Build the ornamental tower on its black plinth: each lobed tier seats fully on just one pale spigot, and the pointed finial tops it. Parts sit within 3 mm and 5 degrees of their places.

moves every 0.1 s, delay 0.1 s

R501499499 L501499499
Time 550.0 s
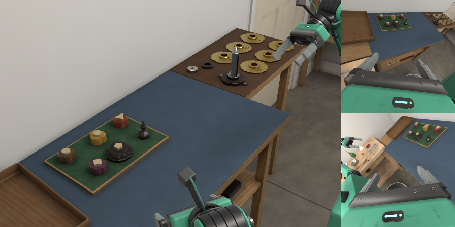C535 R586653528430557458471531590110e672698573 L507670398478558578594492533110e555677279

B504502500
B515506500
R499500500 B530512500
L496502501 B542518500
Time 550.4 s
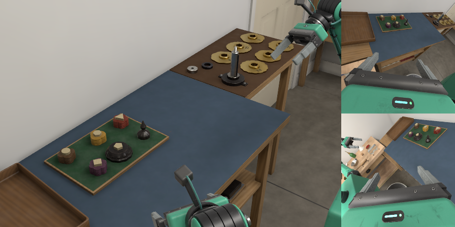C535 R583652528429557458471531590110e669698573 L504670399477558578594492533110e552677279

B549521500
B551522500
B549521501
B541518501
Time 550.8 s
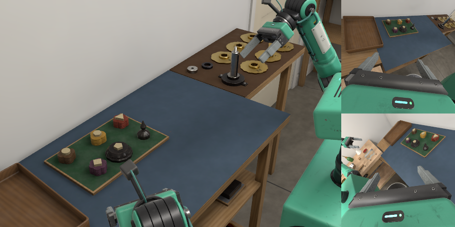C535 R559653533430557458471531590110e648698578 L480670404478559578594492533110e531677284

B529512500
B515506500
hold
hold
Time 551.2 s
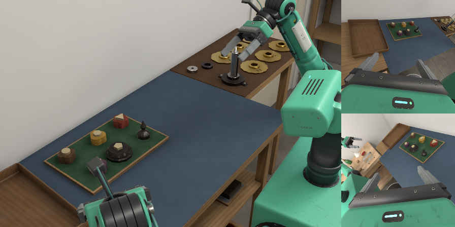C535 R547653535430557457471531590110e634698581 L469670406478558578594492533110e518678286

hold
hold
hold
hold
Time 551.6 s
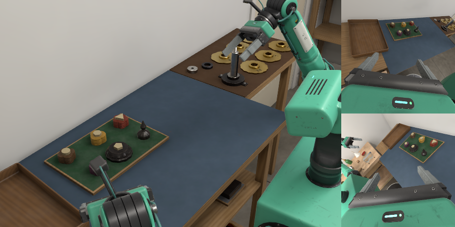C535 R548653536430557457471531590110e634698581 L469670406478559578594492533110e518677287

hold
R501499500
R494501503499501499500
R481505507498502498500
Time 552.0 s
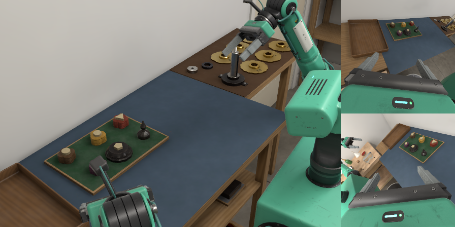C535 R548653536430557458471531590110e634698581 L470670406477558578594492533110e518677287

R465510513497504496500
R449517519496507493500e471499502
R435526521497509491500e464497501
R423538522499511489500e454496499
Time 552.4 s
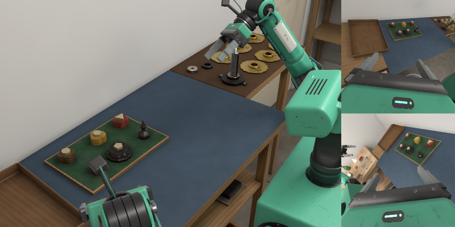C535 R530659543431560459480538590110e625698582 L470670406477558578594492533110e518677287

R415550522501513487500e447497496
R415559520504514486500e446496493 Le499500500
R419566518508515486500e446496490
R427568516512515486500e449493487
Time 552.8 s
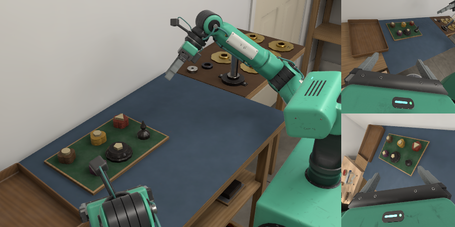C535 R498678551438572470501539592110e603697580 L469670406477559578594492533110e518678287

R437568515515513487500e450494484
R448561515516512489500e455495483
R459551514516510491500e461495483
R471538513515507493500e469495485
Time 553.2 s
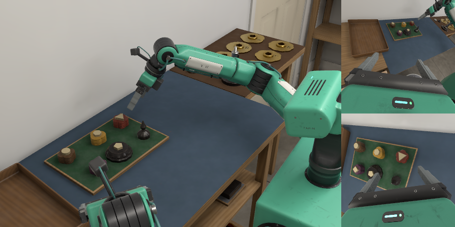C535 R467709559452588499527516595110e582694574 L469670406478559578594492533110e518678287

R481527510512505496500e479497489 L502499500
R490515507508504498500
hold
hold
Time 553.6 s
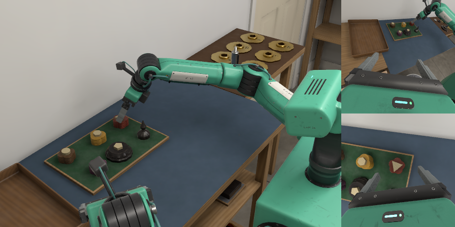C535 R459719562458590515534500594110e572692570 L469670406477558578594492533110e518677286

R502499501
hold
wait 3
R502498500
hold
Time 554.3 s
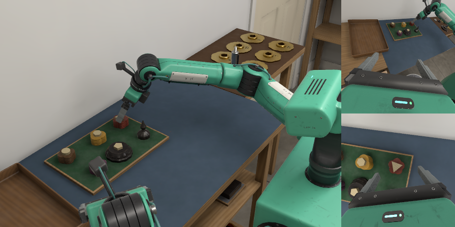C535 R459719562458590515534500594110e572692569 L469670406478558578594492533110e518677286

hold
hold
R496508501
R491517501
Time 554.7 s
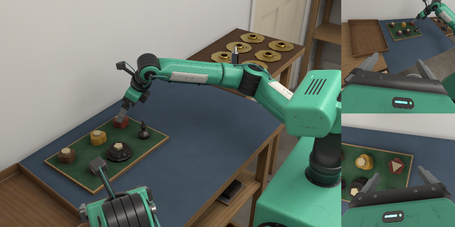C535 R459719562458589515534500594110e572692569 L469670406478558578594492533110e518677286

R489522501
R491520502500500501461
R494516503
R496511503
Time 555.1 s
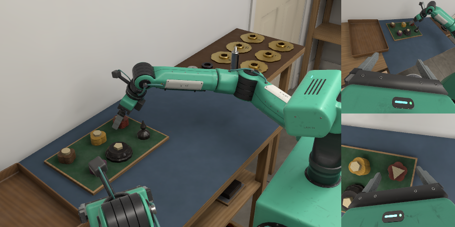C535 R455727563458589515535500594102e569696568 L469670406478558578594492533110e518677286

R498506501
hold
hold
R501498500500499500473
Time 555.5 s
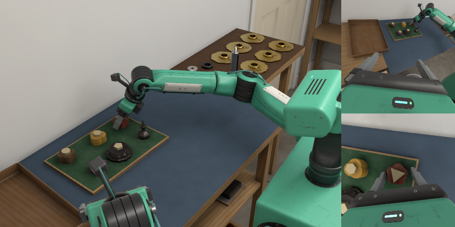C535 R454731563458589515535501594071e568698568 L469670406478558578594492533110e518677286

hold
hold
hold
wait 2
R502488496500502500500
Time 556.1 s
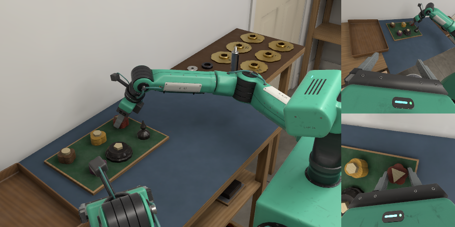C535 R453731563458589515534500594054e568698568 L469670406478558578594492533110e518677286

R502477490500504500500
R503473476500507500500
R504477464500509500500
R504483456500510500500
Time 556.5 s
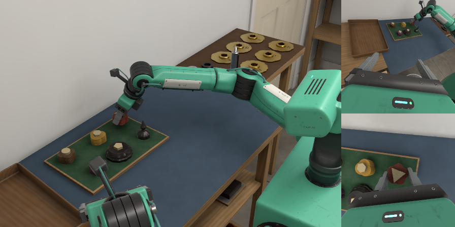C535 R454723558459589517539501592054e566694566 L469670406478558578594492533110e518678286

R504490453499510500500
R504494452499511500500
R504496453500510500500
R504497459500509500500
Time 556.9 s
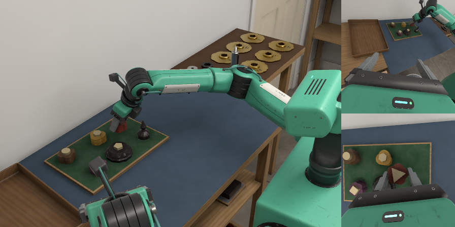C535 R455719541461589522551501586054e560690561 L469670406478558578594492533110e518677286

R504498466500507500500
R504501475500505499500
R503504483500504499500
R502503491
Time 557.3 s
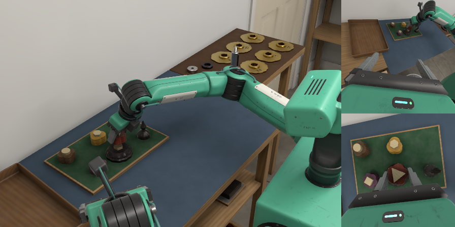C535 R456718523465589528562500578054e553688556 L469670406478558578594492533110e518677286

hold
hold
hold
hold
hold
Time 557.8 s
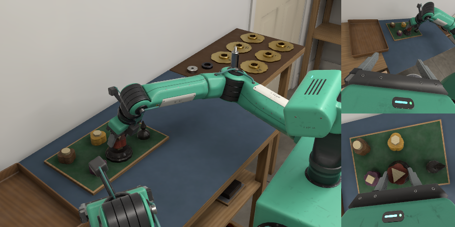C535 R456719521466590528564500577054e552688555 L469670406478558578594492533110e518677286

R501501501499500501500
R501503502
R502505502499501501500
R502505500
R501505500500500500500
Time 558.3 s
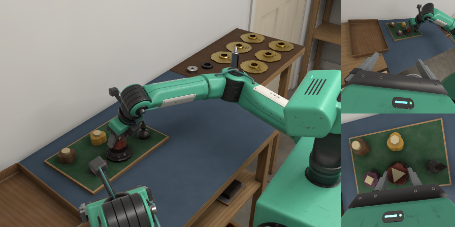C535 R456721522465590527564502577054e553689556 L469670406478558578594492533110e518677286

R501504500
R501504500
R502505500
hold
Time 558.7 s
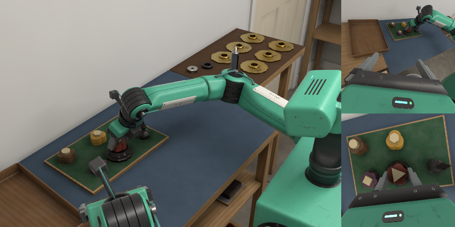C535 R456723521465590527564502577054e553690556 L469670406478558578594492533110e518677286

hold
R501502501
hold
R501499500500500500500
hold
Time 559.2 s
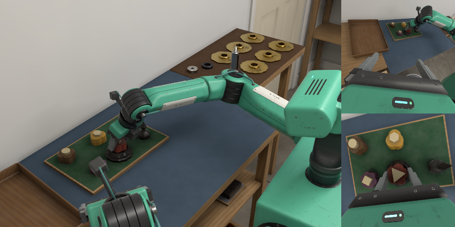C535 R456723521465590528564501577054e553691556 L469670406477558578594492533110e518677286

hold
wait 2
R502499501500500500518
hold
hold
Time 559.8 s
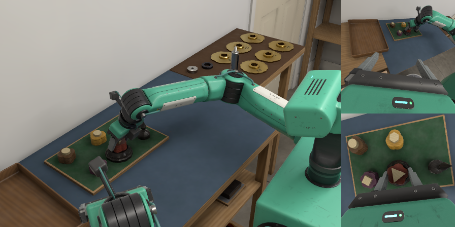C535 R456723521465590528564501577067e553691556 L469670406478558578594492533110e518677286

R501499500
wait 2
R499487502499496500500
R494477506499491499500
R485477517499487498500
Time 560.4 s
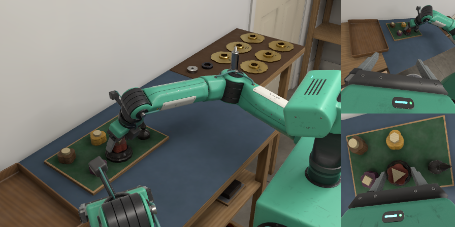C535 R456722522465590526562501578072e553690556 L469670406478558578594492533110e518677286

R475484526499485498497
R473495529499486499500
R476504526499488499500
R482509520499490500500
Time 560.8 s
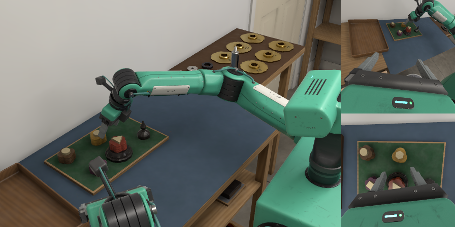C535 R447715531463591517545501589069e551688554 L469670406477558578594492533110e518677286

R488510513500492500500
R495506507
R499502502
hold
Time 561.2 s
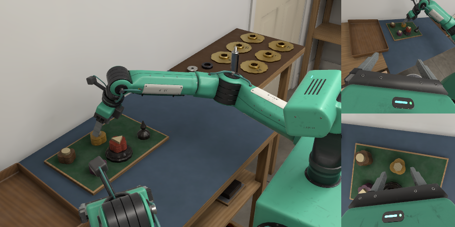C535 R440719537463592512535501594069e549690552 L469670406477558578594492533110e518677286

hold
hold
R498508501
R494517501500499500500
R492521501
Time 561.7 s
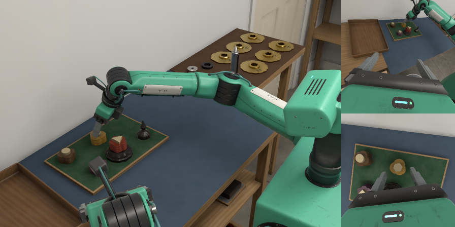C535 R440720537462592513535501594069e549691552 L469670406478558578594492533110e518677286

R493518502
R495515502
R497511502
R499505501
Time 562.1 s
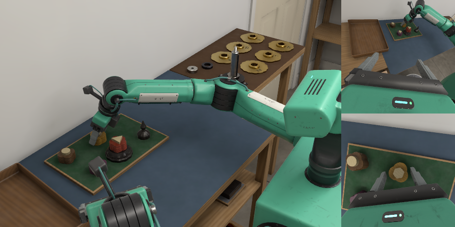C535 R436729538463592512534501594069e547695550 L469670406478558578594492533110e518677286

hold
hold
R501499500500500500473
hold
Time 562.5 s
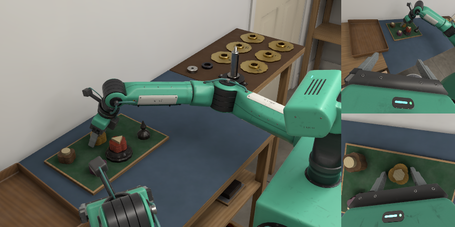C535 R436731538463592512534501594069e546696550 L469670406478558578594492533110e518677286

hold
R502499500
hold
hold
R502487500500496500500
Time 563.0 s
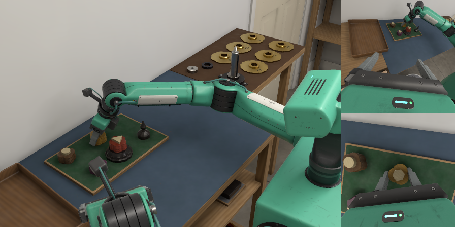C535 R436731538463592512534501594052e546696550 L469670406478558578594492533110e518677286

R503475498500491500500
R506468495500487501500
R510467492500483501500
R515471488500482500500
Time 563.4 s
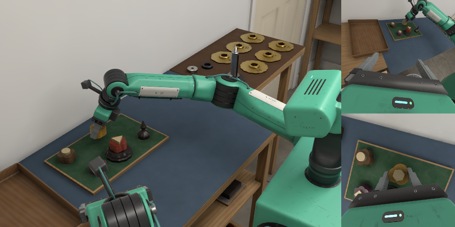C535 R437721536461592507520501598052e547692551 L469670406478558578594492533110e518677286

R519475483500481500500
R524483480500481500500
R527489478499481500500
R528495478499482500500
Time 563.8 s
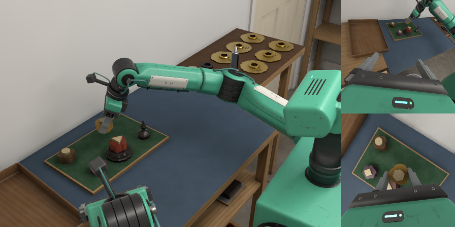C535 R445712529460591496492500600052e552689555 L469670406478558578594492533110e518677286

R527498479499483500500
R521502483500486499500
R515505488500489499500
R508504493
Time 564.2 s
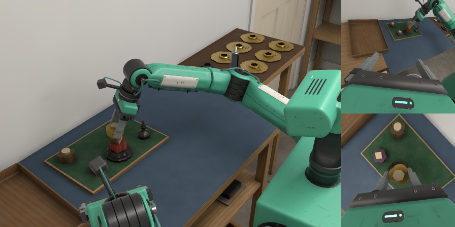C535 R455712521462592487469500595052e558692560 L469670406478558578594492533110e518677286

hold
R502499500
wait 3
R501501499500499500500
R501503499
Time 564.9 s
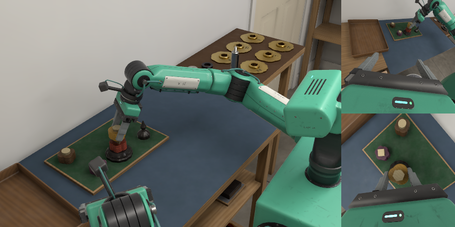C535 R456713520462592486466501594052e558693561 L469670406478558578594492533110e518677286

R501505500
R501505500
R501504500
R502504500
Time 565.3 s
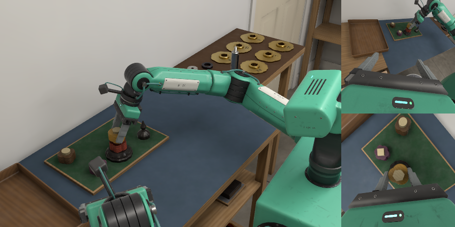C535 R456715519463592485465501594052e558694561 L469670406478558578594492533110e518677286

R502504500
R501504501
R501502501
hold
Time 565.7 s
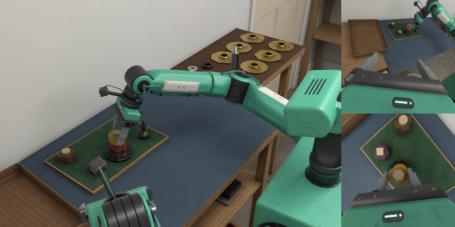C535 R456717519463592485465501594052e559695561 L469670406477558578594492533110e518677286

hold
R501499501
hold
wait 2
R501499500500500500518
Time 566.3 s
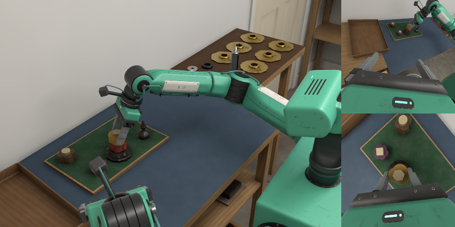C535 R456717520463592486465501594052e559695561 L469670406478558578594492533110e518677286

hold
hold
R502499500
hold
hold
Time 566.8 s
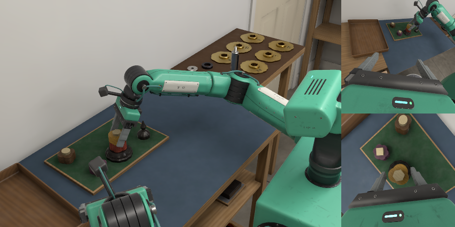C535 R456717519463592486465501594070e558695561 L469670406478558578594492533110e518677286

R501488500500507501500
R500477499500514501500
R499470495500517501500
R497471490500518501500
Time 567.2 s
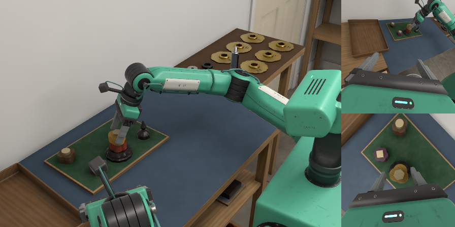C535 R456712519461591489475500597070e558692560 L469670406478558578594492533110e518677286

R495479483500518501500
R494488477500518501500
R493498474500518501500
R492506473501518501500
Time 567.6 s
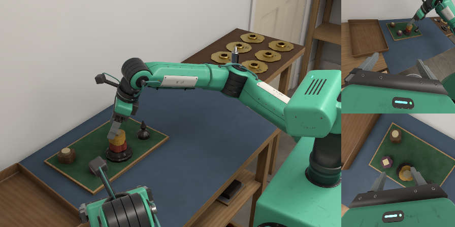C535 R453703512459591500502501600070e553684555 L469670406477558578594492533110e518677286

R492513475501518501500
R493516477500518502500
R493521482500518502500
R494523487500517501500
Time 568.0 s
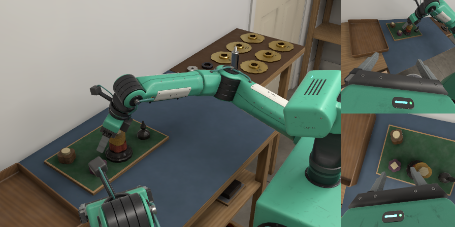C535 R449708501459590512529500596070e545683547 L469670406478558578594492533110e518677286

R495523493500515501500
R497519498500511501500
R499511501500506501500
hold
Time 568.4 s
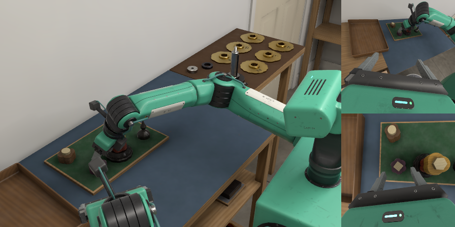C535 R446718498461590521549501587070e541686542 L469671406478558578594492533110e518677287

hold
R502498500500500500500
hold
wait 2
R498508503
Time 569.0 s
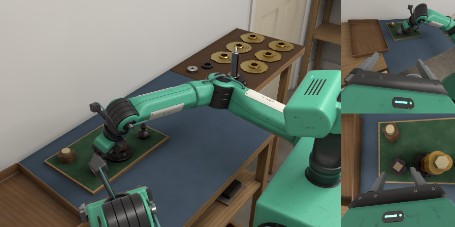C535 R446719498461590522551501586070e540686542 L469670406478558578594492533110e518677286

R495517505500501500500
R493521506
R493519506
R495515505
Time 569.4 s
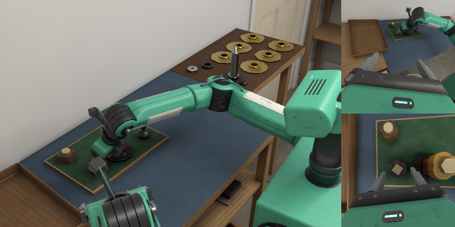C535 R444725499462590522552501585070e540689541 L469670406478558578594492533110e518677286

R496511504
R498505502
hold
hold
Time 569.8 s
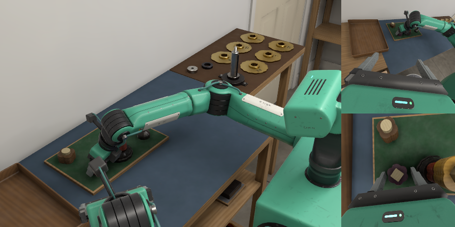C535 R441731501462590522552501585070e539692541 L469670406478558578594492533110e518677286

R502499500500500500472
hold
hold
hold
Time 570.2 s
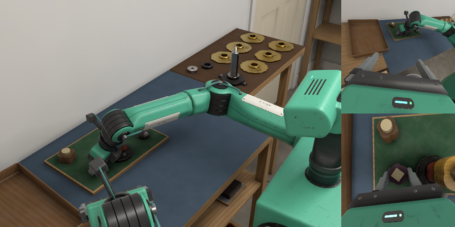C535 R442731501462590522552501585053e539692541 L469670406477558578594492533110e518677286

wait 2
R501491500500496500500
R501482500500491500500
R501478500500487500500
R501479499500484500500
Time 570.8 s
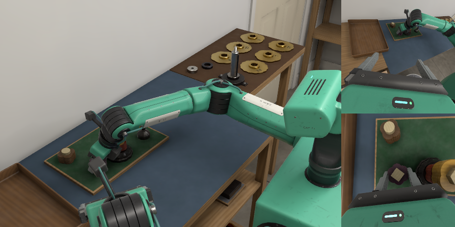C535 R441727501461590520546501589052e540691542 L469670406478558578594492533110e518677286

R501480500500482500500
R502480501500482501500
R503479502499482501500
R504480503499482500500
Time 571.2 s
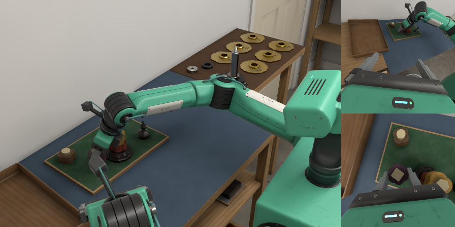C535 R442719501457590509522501597052e543688545 L469670406478558578594492533110e518677286

R505481505500482500500
R506483506500482500500
R508484508500482500500
R509486510499482500500
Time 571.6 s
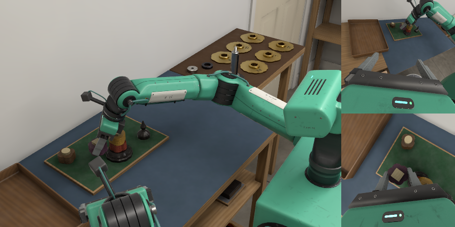C535 R443711503456590497495501600052e546687548 L469670406478558578594492533110e518677286

R510488511499482500500
R510490513500482500500
R511492514500482500500
R511494514500483500500
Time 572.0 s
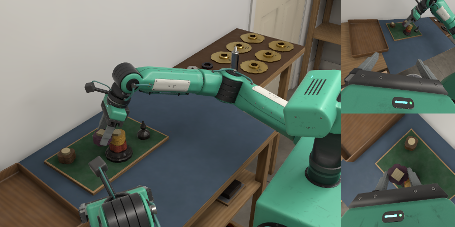C535 R447706507458590485468501595052e550688552 L469670406478558578594492533110e518677286

R512495515500483500500
R512496515500482500500
R512497515499482500500
R512498514500482500500
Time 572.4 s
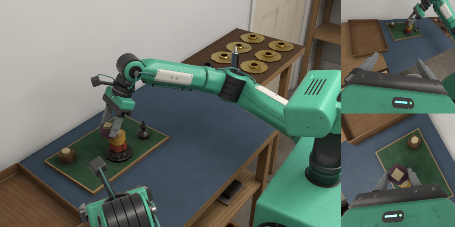C535 R451704514464590474444501583052e553690556 L469670406478558578594492533110e518677286

R511500513500483500500
R510503511500486500500
R507503507500491500500
hold
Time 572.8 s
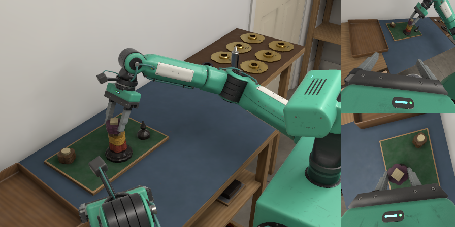C535 R456705519471590466425501567052e555692558 L469670406478558578594492533110e518677286

hold
hold
hold
hold
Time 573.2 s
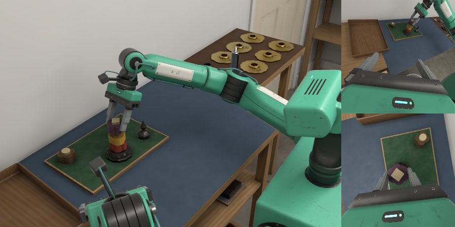C535 R456705520472590465423501564052e555692558 L469670406478558578594492533110e518677286

R501500500
R501502499501500500500
R501504498
R501504499
R502505500
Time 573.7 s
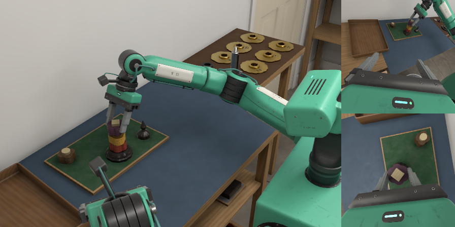C535 R456707519472590466423501564052e555692558 L469670406478558578594492533110e518677286

R502505501
R502506500
R501508500
R501510500
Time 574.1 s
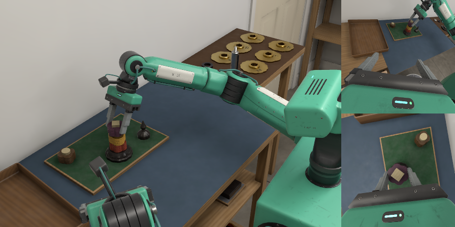C535 R456707519471590466423500564052e555693558 L470670405477558578594492533110e518677286

R501499501500500500500
R501499501500500499500
hold
hold
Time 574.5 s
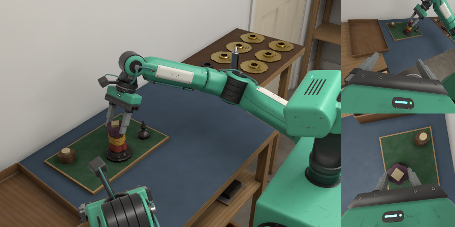C535 R456708519472590466423500564053e555693558 L469671406478559578594492533110e518677287

hold
hold
R502494500499500499500
R502490500
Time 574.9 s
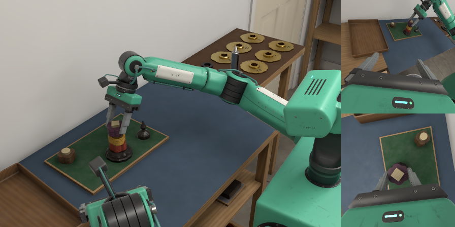C535 R456707519472590466423501564052e555693558 L469670406478558578594492533110e518677286

R502492500500500500500
hold
hold
hold
hold
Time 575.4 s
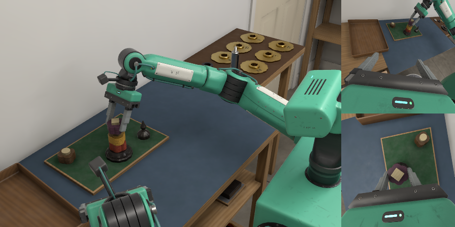C535 R456705519473590466423501564052e555692558 L469670406478558578594492533110e518677286

R501500501
R502502502499499501500
R502504502498499501500
R502504501
R501504500
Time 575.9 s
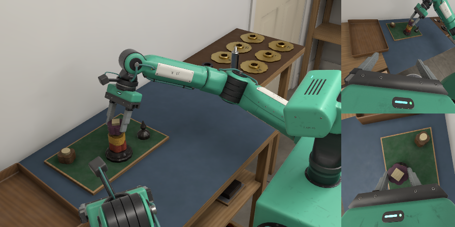C535 R456706520473589465423502564052e555693558 L469670406478558578594492533110e518677286

R501504500
R502505500
R502505500
R502504500
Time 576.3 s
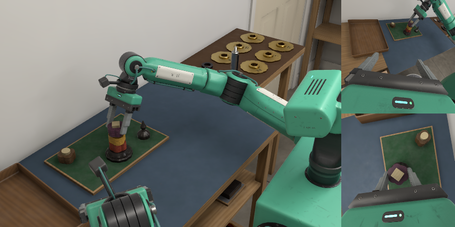C535 R456709520472589464423502564052e556694559 L469670406478558578594492533110e518677286

R501502500
R501502501
hold
hold
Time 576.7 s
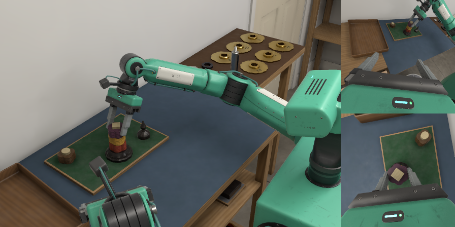C535 R456709520472589464423501564052e556695559 L469670406477558578594492533110e518677286

R501499501500500500500
hold
hold
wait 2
R502499500500500500518
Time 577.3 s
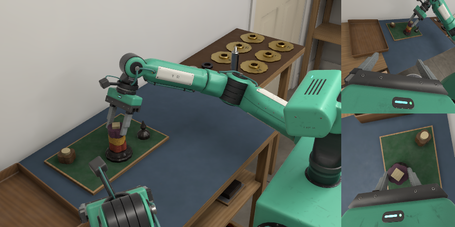C535 R456709520472589464423502564052e556695559 L469670406478558578594492533110e518677286

hold
hold
R501499500
hold
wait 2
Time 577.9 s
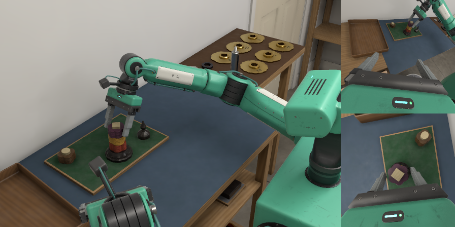C535 R456709520472589464423502564070e556695559 L469670406478558578594492533110e518677286

R500490500500507500500
R497481500500514500500
R491477498500517501500
R484480496501517501496
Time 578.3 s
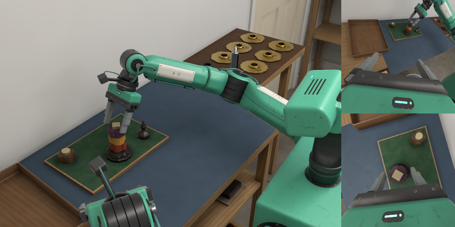C535 R455706520469589467430502571070e556693559 L469670406478558578594492533110e518677286

R479487495501517500500
R476494495500517501500
R475501494500517501500
R476505495500517501500
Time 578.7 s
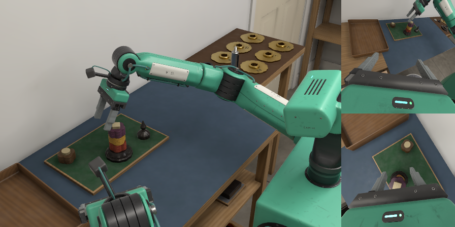C535 R446700518461589476450501587066e551687553 L469670406477558578594492533110e518677286

R476507495501517501500
R477509495501518501500
R477511495500517501500
R478512496500517501500
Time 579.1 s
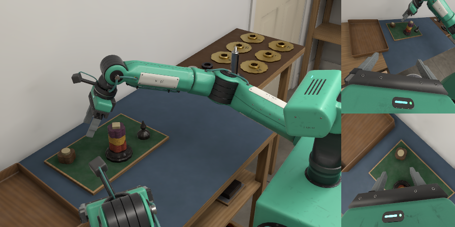C535 R434705515456589489477501597066e544685546 L469670406477558578594492533110e518677286

R480513496501517501500
R481514496501517501500
R482517498500517501500
R485519500500517501500
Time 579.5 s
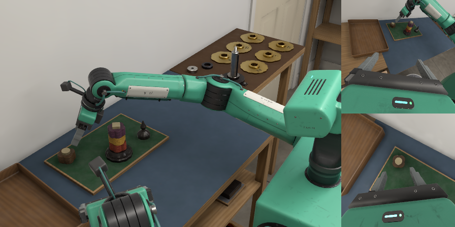C535 R424711513454589501503501600066e538685537 L469670406477558578594492533110e518677286

R489518501501515501500
R494516501501512501500
R498509501500507501500
hold
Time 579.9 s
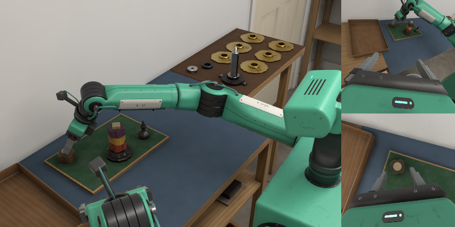C535 R419719513455589510523500597066e533687531 L469670406478558578594492533110e518677286

hold
hold
hold
R497508500
R493517501499501500500
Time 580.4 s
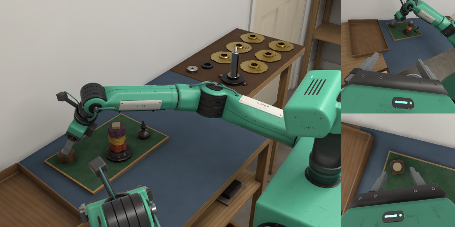C535 R419719514454588510524501597066e533688531 L469670406478558578594492533110e518677286

R491521502
R492519503
R493515502500500501500
R495510502
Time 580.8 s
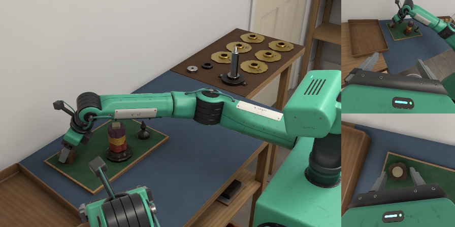C535 R415729514455589510525502597066e531692527 L469670406478558578594492533110e518677286

R498505501
hold
hold
R502499500500500500473
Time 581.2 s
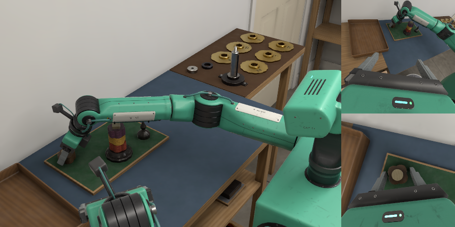C535 R413731515454588510525502597066e530694526 L469670406478558578594492533110e518677286

hold
hold
hold
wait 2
R503489500500499500500
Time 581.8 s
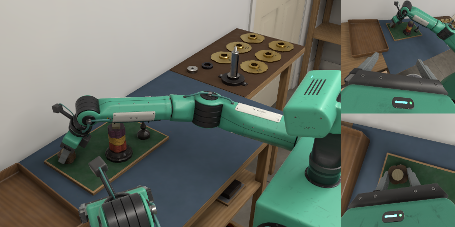C535 R413731514454588510525502597050e530694526 L469670406478558578594492533110e518677286

R504477501500498500500
R509466501500496501500
R514461501500494501500
R521462503500493500500
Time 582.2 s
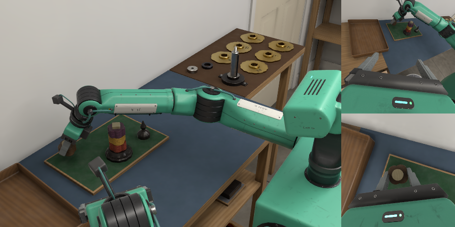C535 R416721515453588508520502598050e531690527 L469670406478558578594492533110e518677286

R527465504499492499500
R533470505499492499500
R537474505500493500500
R540477505500493500500
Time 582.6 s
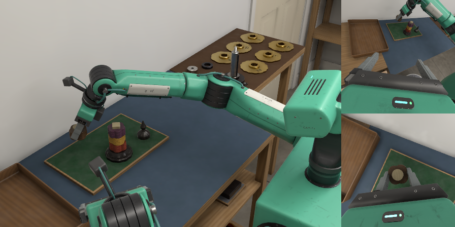C535 R427707516453588503509501600050e538683538 L469670406478558578594492533110e518677286

R541479506499493499500
R540481506499493499500
R538484506499493500500
R534489505499494500500
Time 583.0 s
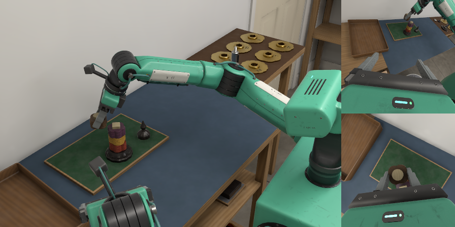C535 R444698519452588498499501600050e550681551 L469670406478558578594492533110e518677286

R529495504499495499500
R521502502500496499500
R513508501500497499500
R507506501
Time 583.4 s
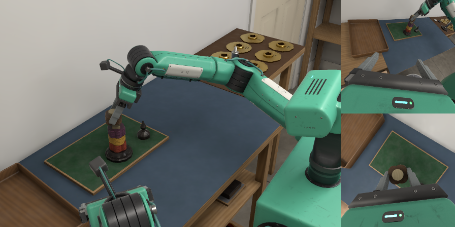C535 R455697520453588495492501600050e559682559 L469670406478558578594492533110e518677286

hold
hold
R501499500
hold
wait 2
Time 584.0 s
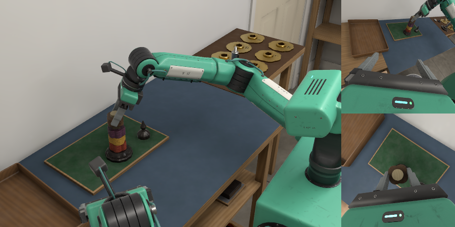C535 R455698520454588494491502600050e560683560 L469670406478558578594492533110e518677286

R502500500
R501502500
R501503501501499500500
R501504501
R501505500
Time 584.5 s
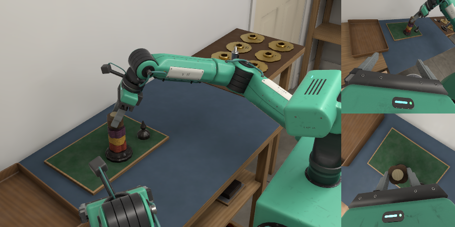C535 R455700520454588495490501600050e560683560 L469670406478558578594492533110e518677286

R502505500
R502505500
R501504501
R501503501
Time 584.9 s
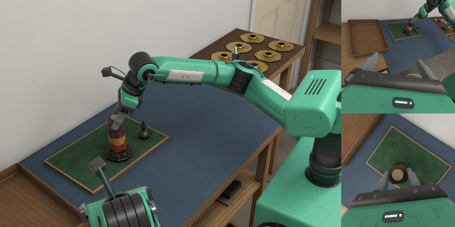C535 R455702520454589495490501600050e560685561 L469670406478558578594492533110e518677286

hold
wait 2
R501499501500500500500
hold
hold
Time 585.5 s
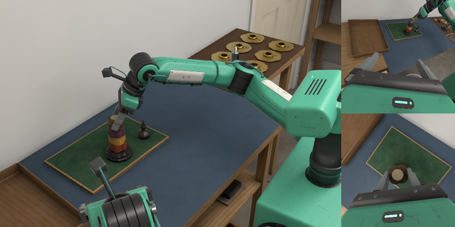C535 R455702520453588495490501600050e560685561 L469670406478558578594492533110e518677286

hold
R501499500500500500518
hold
hold
R502499500
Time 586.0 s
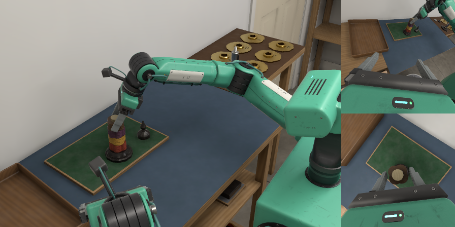C535 R455702520453588494490501600068e560685561 L469670406478558578594492533110e518677286

hold
hold
R506487502500504500500
R512476505500508499500
R523474513500512499500
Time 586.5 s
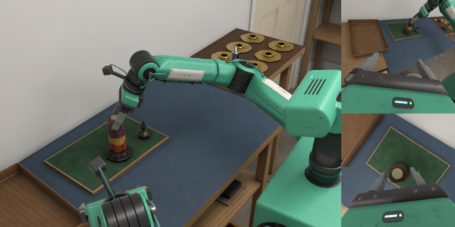C535 R457699521453588496494501600068e561684561 L469670406478558578594492533110e518677286

R533482521499514499494
R538501529499514498500
R537520531500514498500
R532533529500514498500
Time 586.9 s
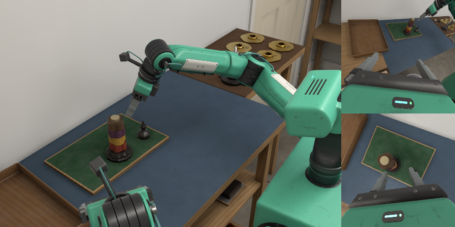C535 R470696531455589505514502599062e570680566 L470670406478558578594492533110e518677286

R526535525499514498500
R519534521500512498500
R513532516500510499500
R507528510500508499500
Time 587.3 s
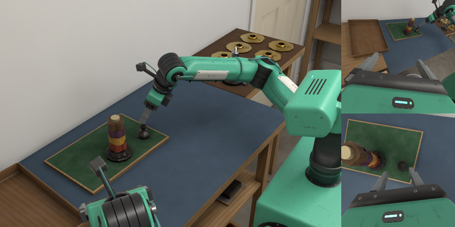C535 R479709540459590512532501595062e581687573 L469670406478558578594492533110e518678286

R502521506500506499500
R501511502
R501503501500501500500
hold
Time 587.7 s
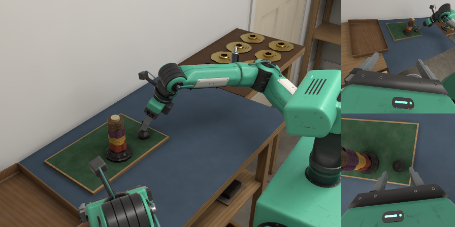C535 R481718543461591516540501592062e583691574 L469670406478558578594492533110e518677286

hold
hold
R497509502500501500500
R492518504501501500500
R490522505
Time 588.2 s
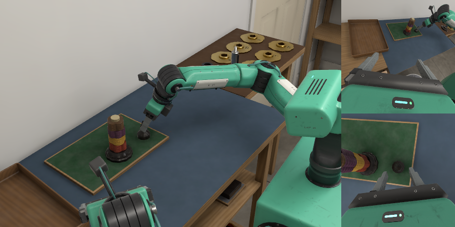C535 R479721544461591516541501591062e582692574 L469670406477558578594492533110e518677286

R491521505
R494518504
R496512503
R499506501
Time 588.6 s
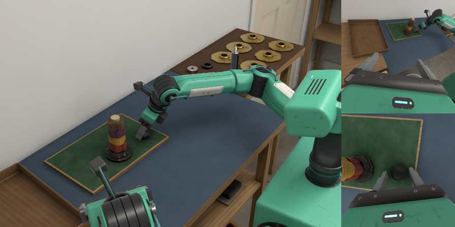C535 R475730545461591517541500591062e580697574 L469670406478558578594492533110e518677286

hold
hold
R501499501500500500473
hold
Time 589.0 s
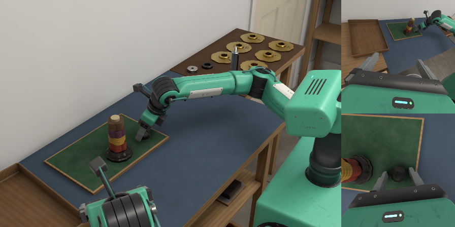C535 R475731545461591517541501591062e580698574 L469670406478558578594492533110e518677286

hold
hold
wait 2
R501489500
R501477500
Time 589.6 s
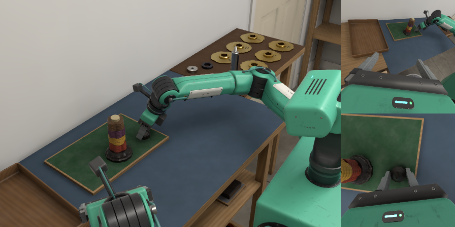C535 R475731546461591517541500591044e580697574 L469670406478558578594492533110e518677286

R501465500e496482497
R501459499e495479496
R500455498e493477494
R497455496e490478492
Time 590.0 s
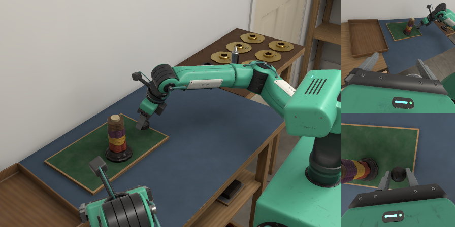C535 R475718546461591517541500591044e579691573 L469670406478558578594492533110e518677286

R493456491e486478489
R489460485e482478486
R484466478
R479474473
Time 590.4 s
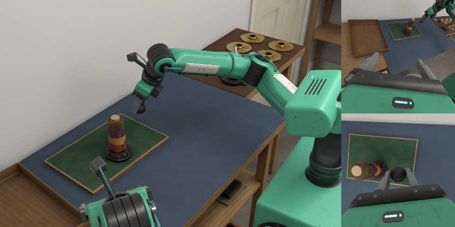C535 R472700542461591517541501591044e573681568 L469670406477558578594492533110e518678286

R477483470
R477488469
R480493473
R484496477
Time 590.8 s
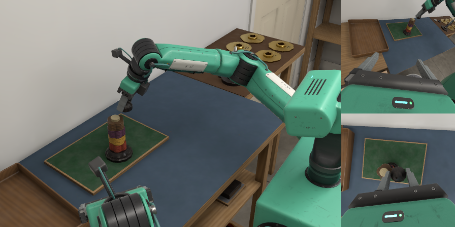C535 R462692529462591517541500591044e561675559 L469670406477558578594492533110e518677286

R488499484
R492502489
R497502494
hold
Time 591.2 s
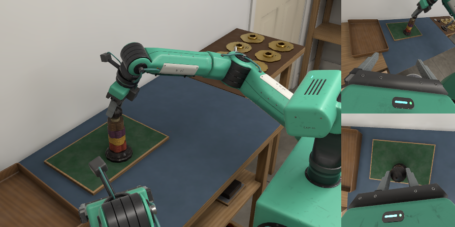C535 R455692521462591517541500591044e554673553 L469670406478558578594492533110e518677286

hold
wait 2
R502500500
R503502501
R504504501
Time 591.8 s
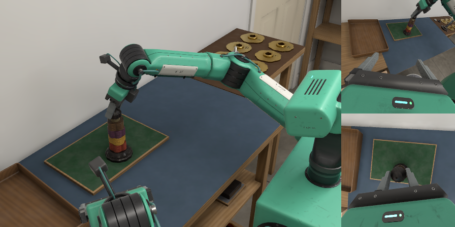C535 R455692521462591517541501591044e554674552 L469670406478558578594492533110e518677286

R503504501
R502505501
R502505500
R502505500
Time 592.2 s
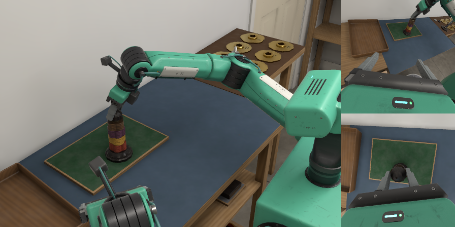C535 R456694521461591517541501591044e554675553 L469670406478558578594492533110e518677286

R501504500499500500500
R501504500
R502502500
hold
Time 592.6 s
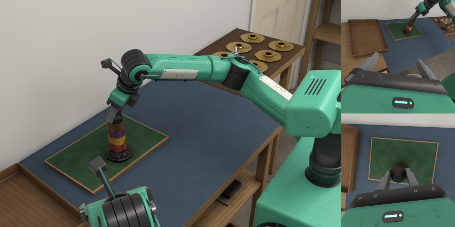C535 R456696521461591516541501591044e555676554 L469670406478558578594492533110e518677286

hold
R501499500500500500500
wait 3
R502499501500500500518
hold
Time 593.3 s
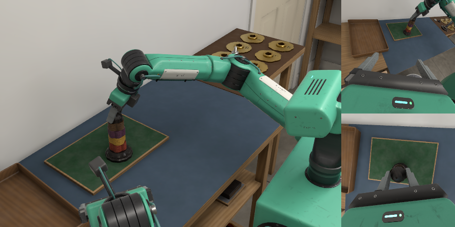C535 R456696521461591516541501591044e555676554 L469670406478558578594492533110e518677286

hold
R501499500
hold
R505493498
R509484497
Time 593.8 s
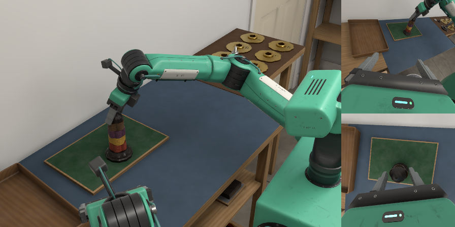C535 R456696521461591516541501591062e555676554 L469670406478558578594492533110e518677286

R514474495
R519468492
R525467489
R530471488
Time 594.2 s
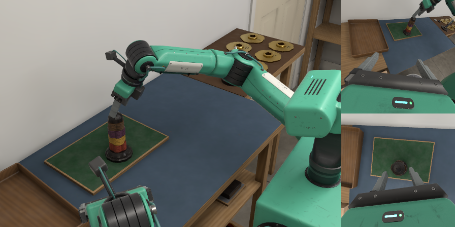C535 R461687519461591517541501591062e557671554 L469670406478558578594492533110e518677286

R532477488
R531483488
R527489489e513489505
R523492491499500500500e515484504
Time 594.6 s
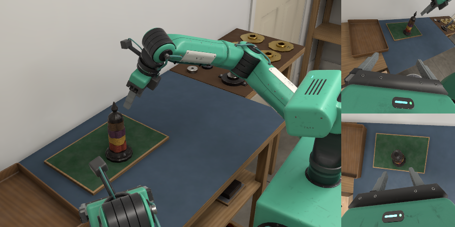C535 R473677513461590517541501591062e562665556 L469670406478558578594492533110e518677286

R515495494e511488502
R507498498
hold
hold
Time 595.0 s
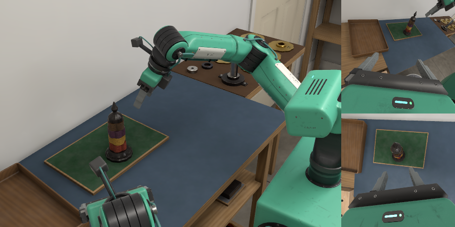C535 R480675510461590516541501591062e567661557 L470670406477558578594492533110e518677286

hold
hold
hold
hold
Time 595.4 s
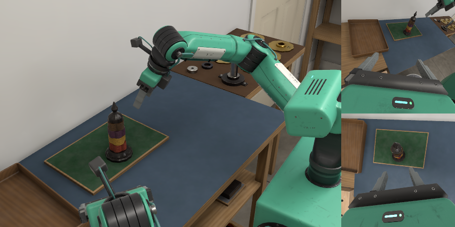C535 R480675510461591516541501591062e567661557 L469670406478558578594492533110e518677286

hold
hold
hold
hold
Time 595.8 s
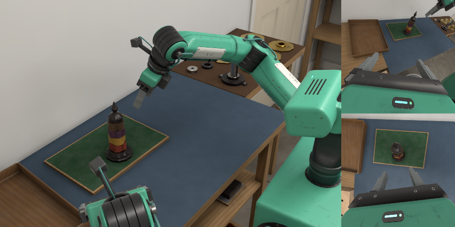C535 R479675510461591516541501591062e567661557 L469670406478558578594492533110e518677286

done
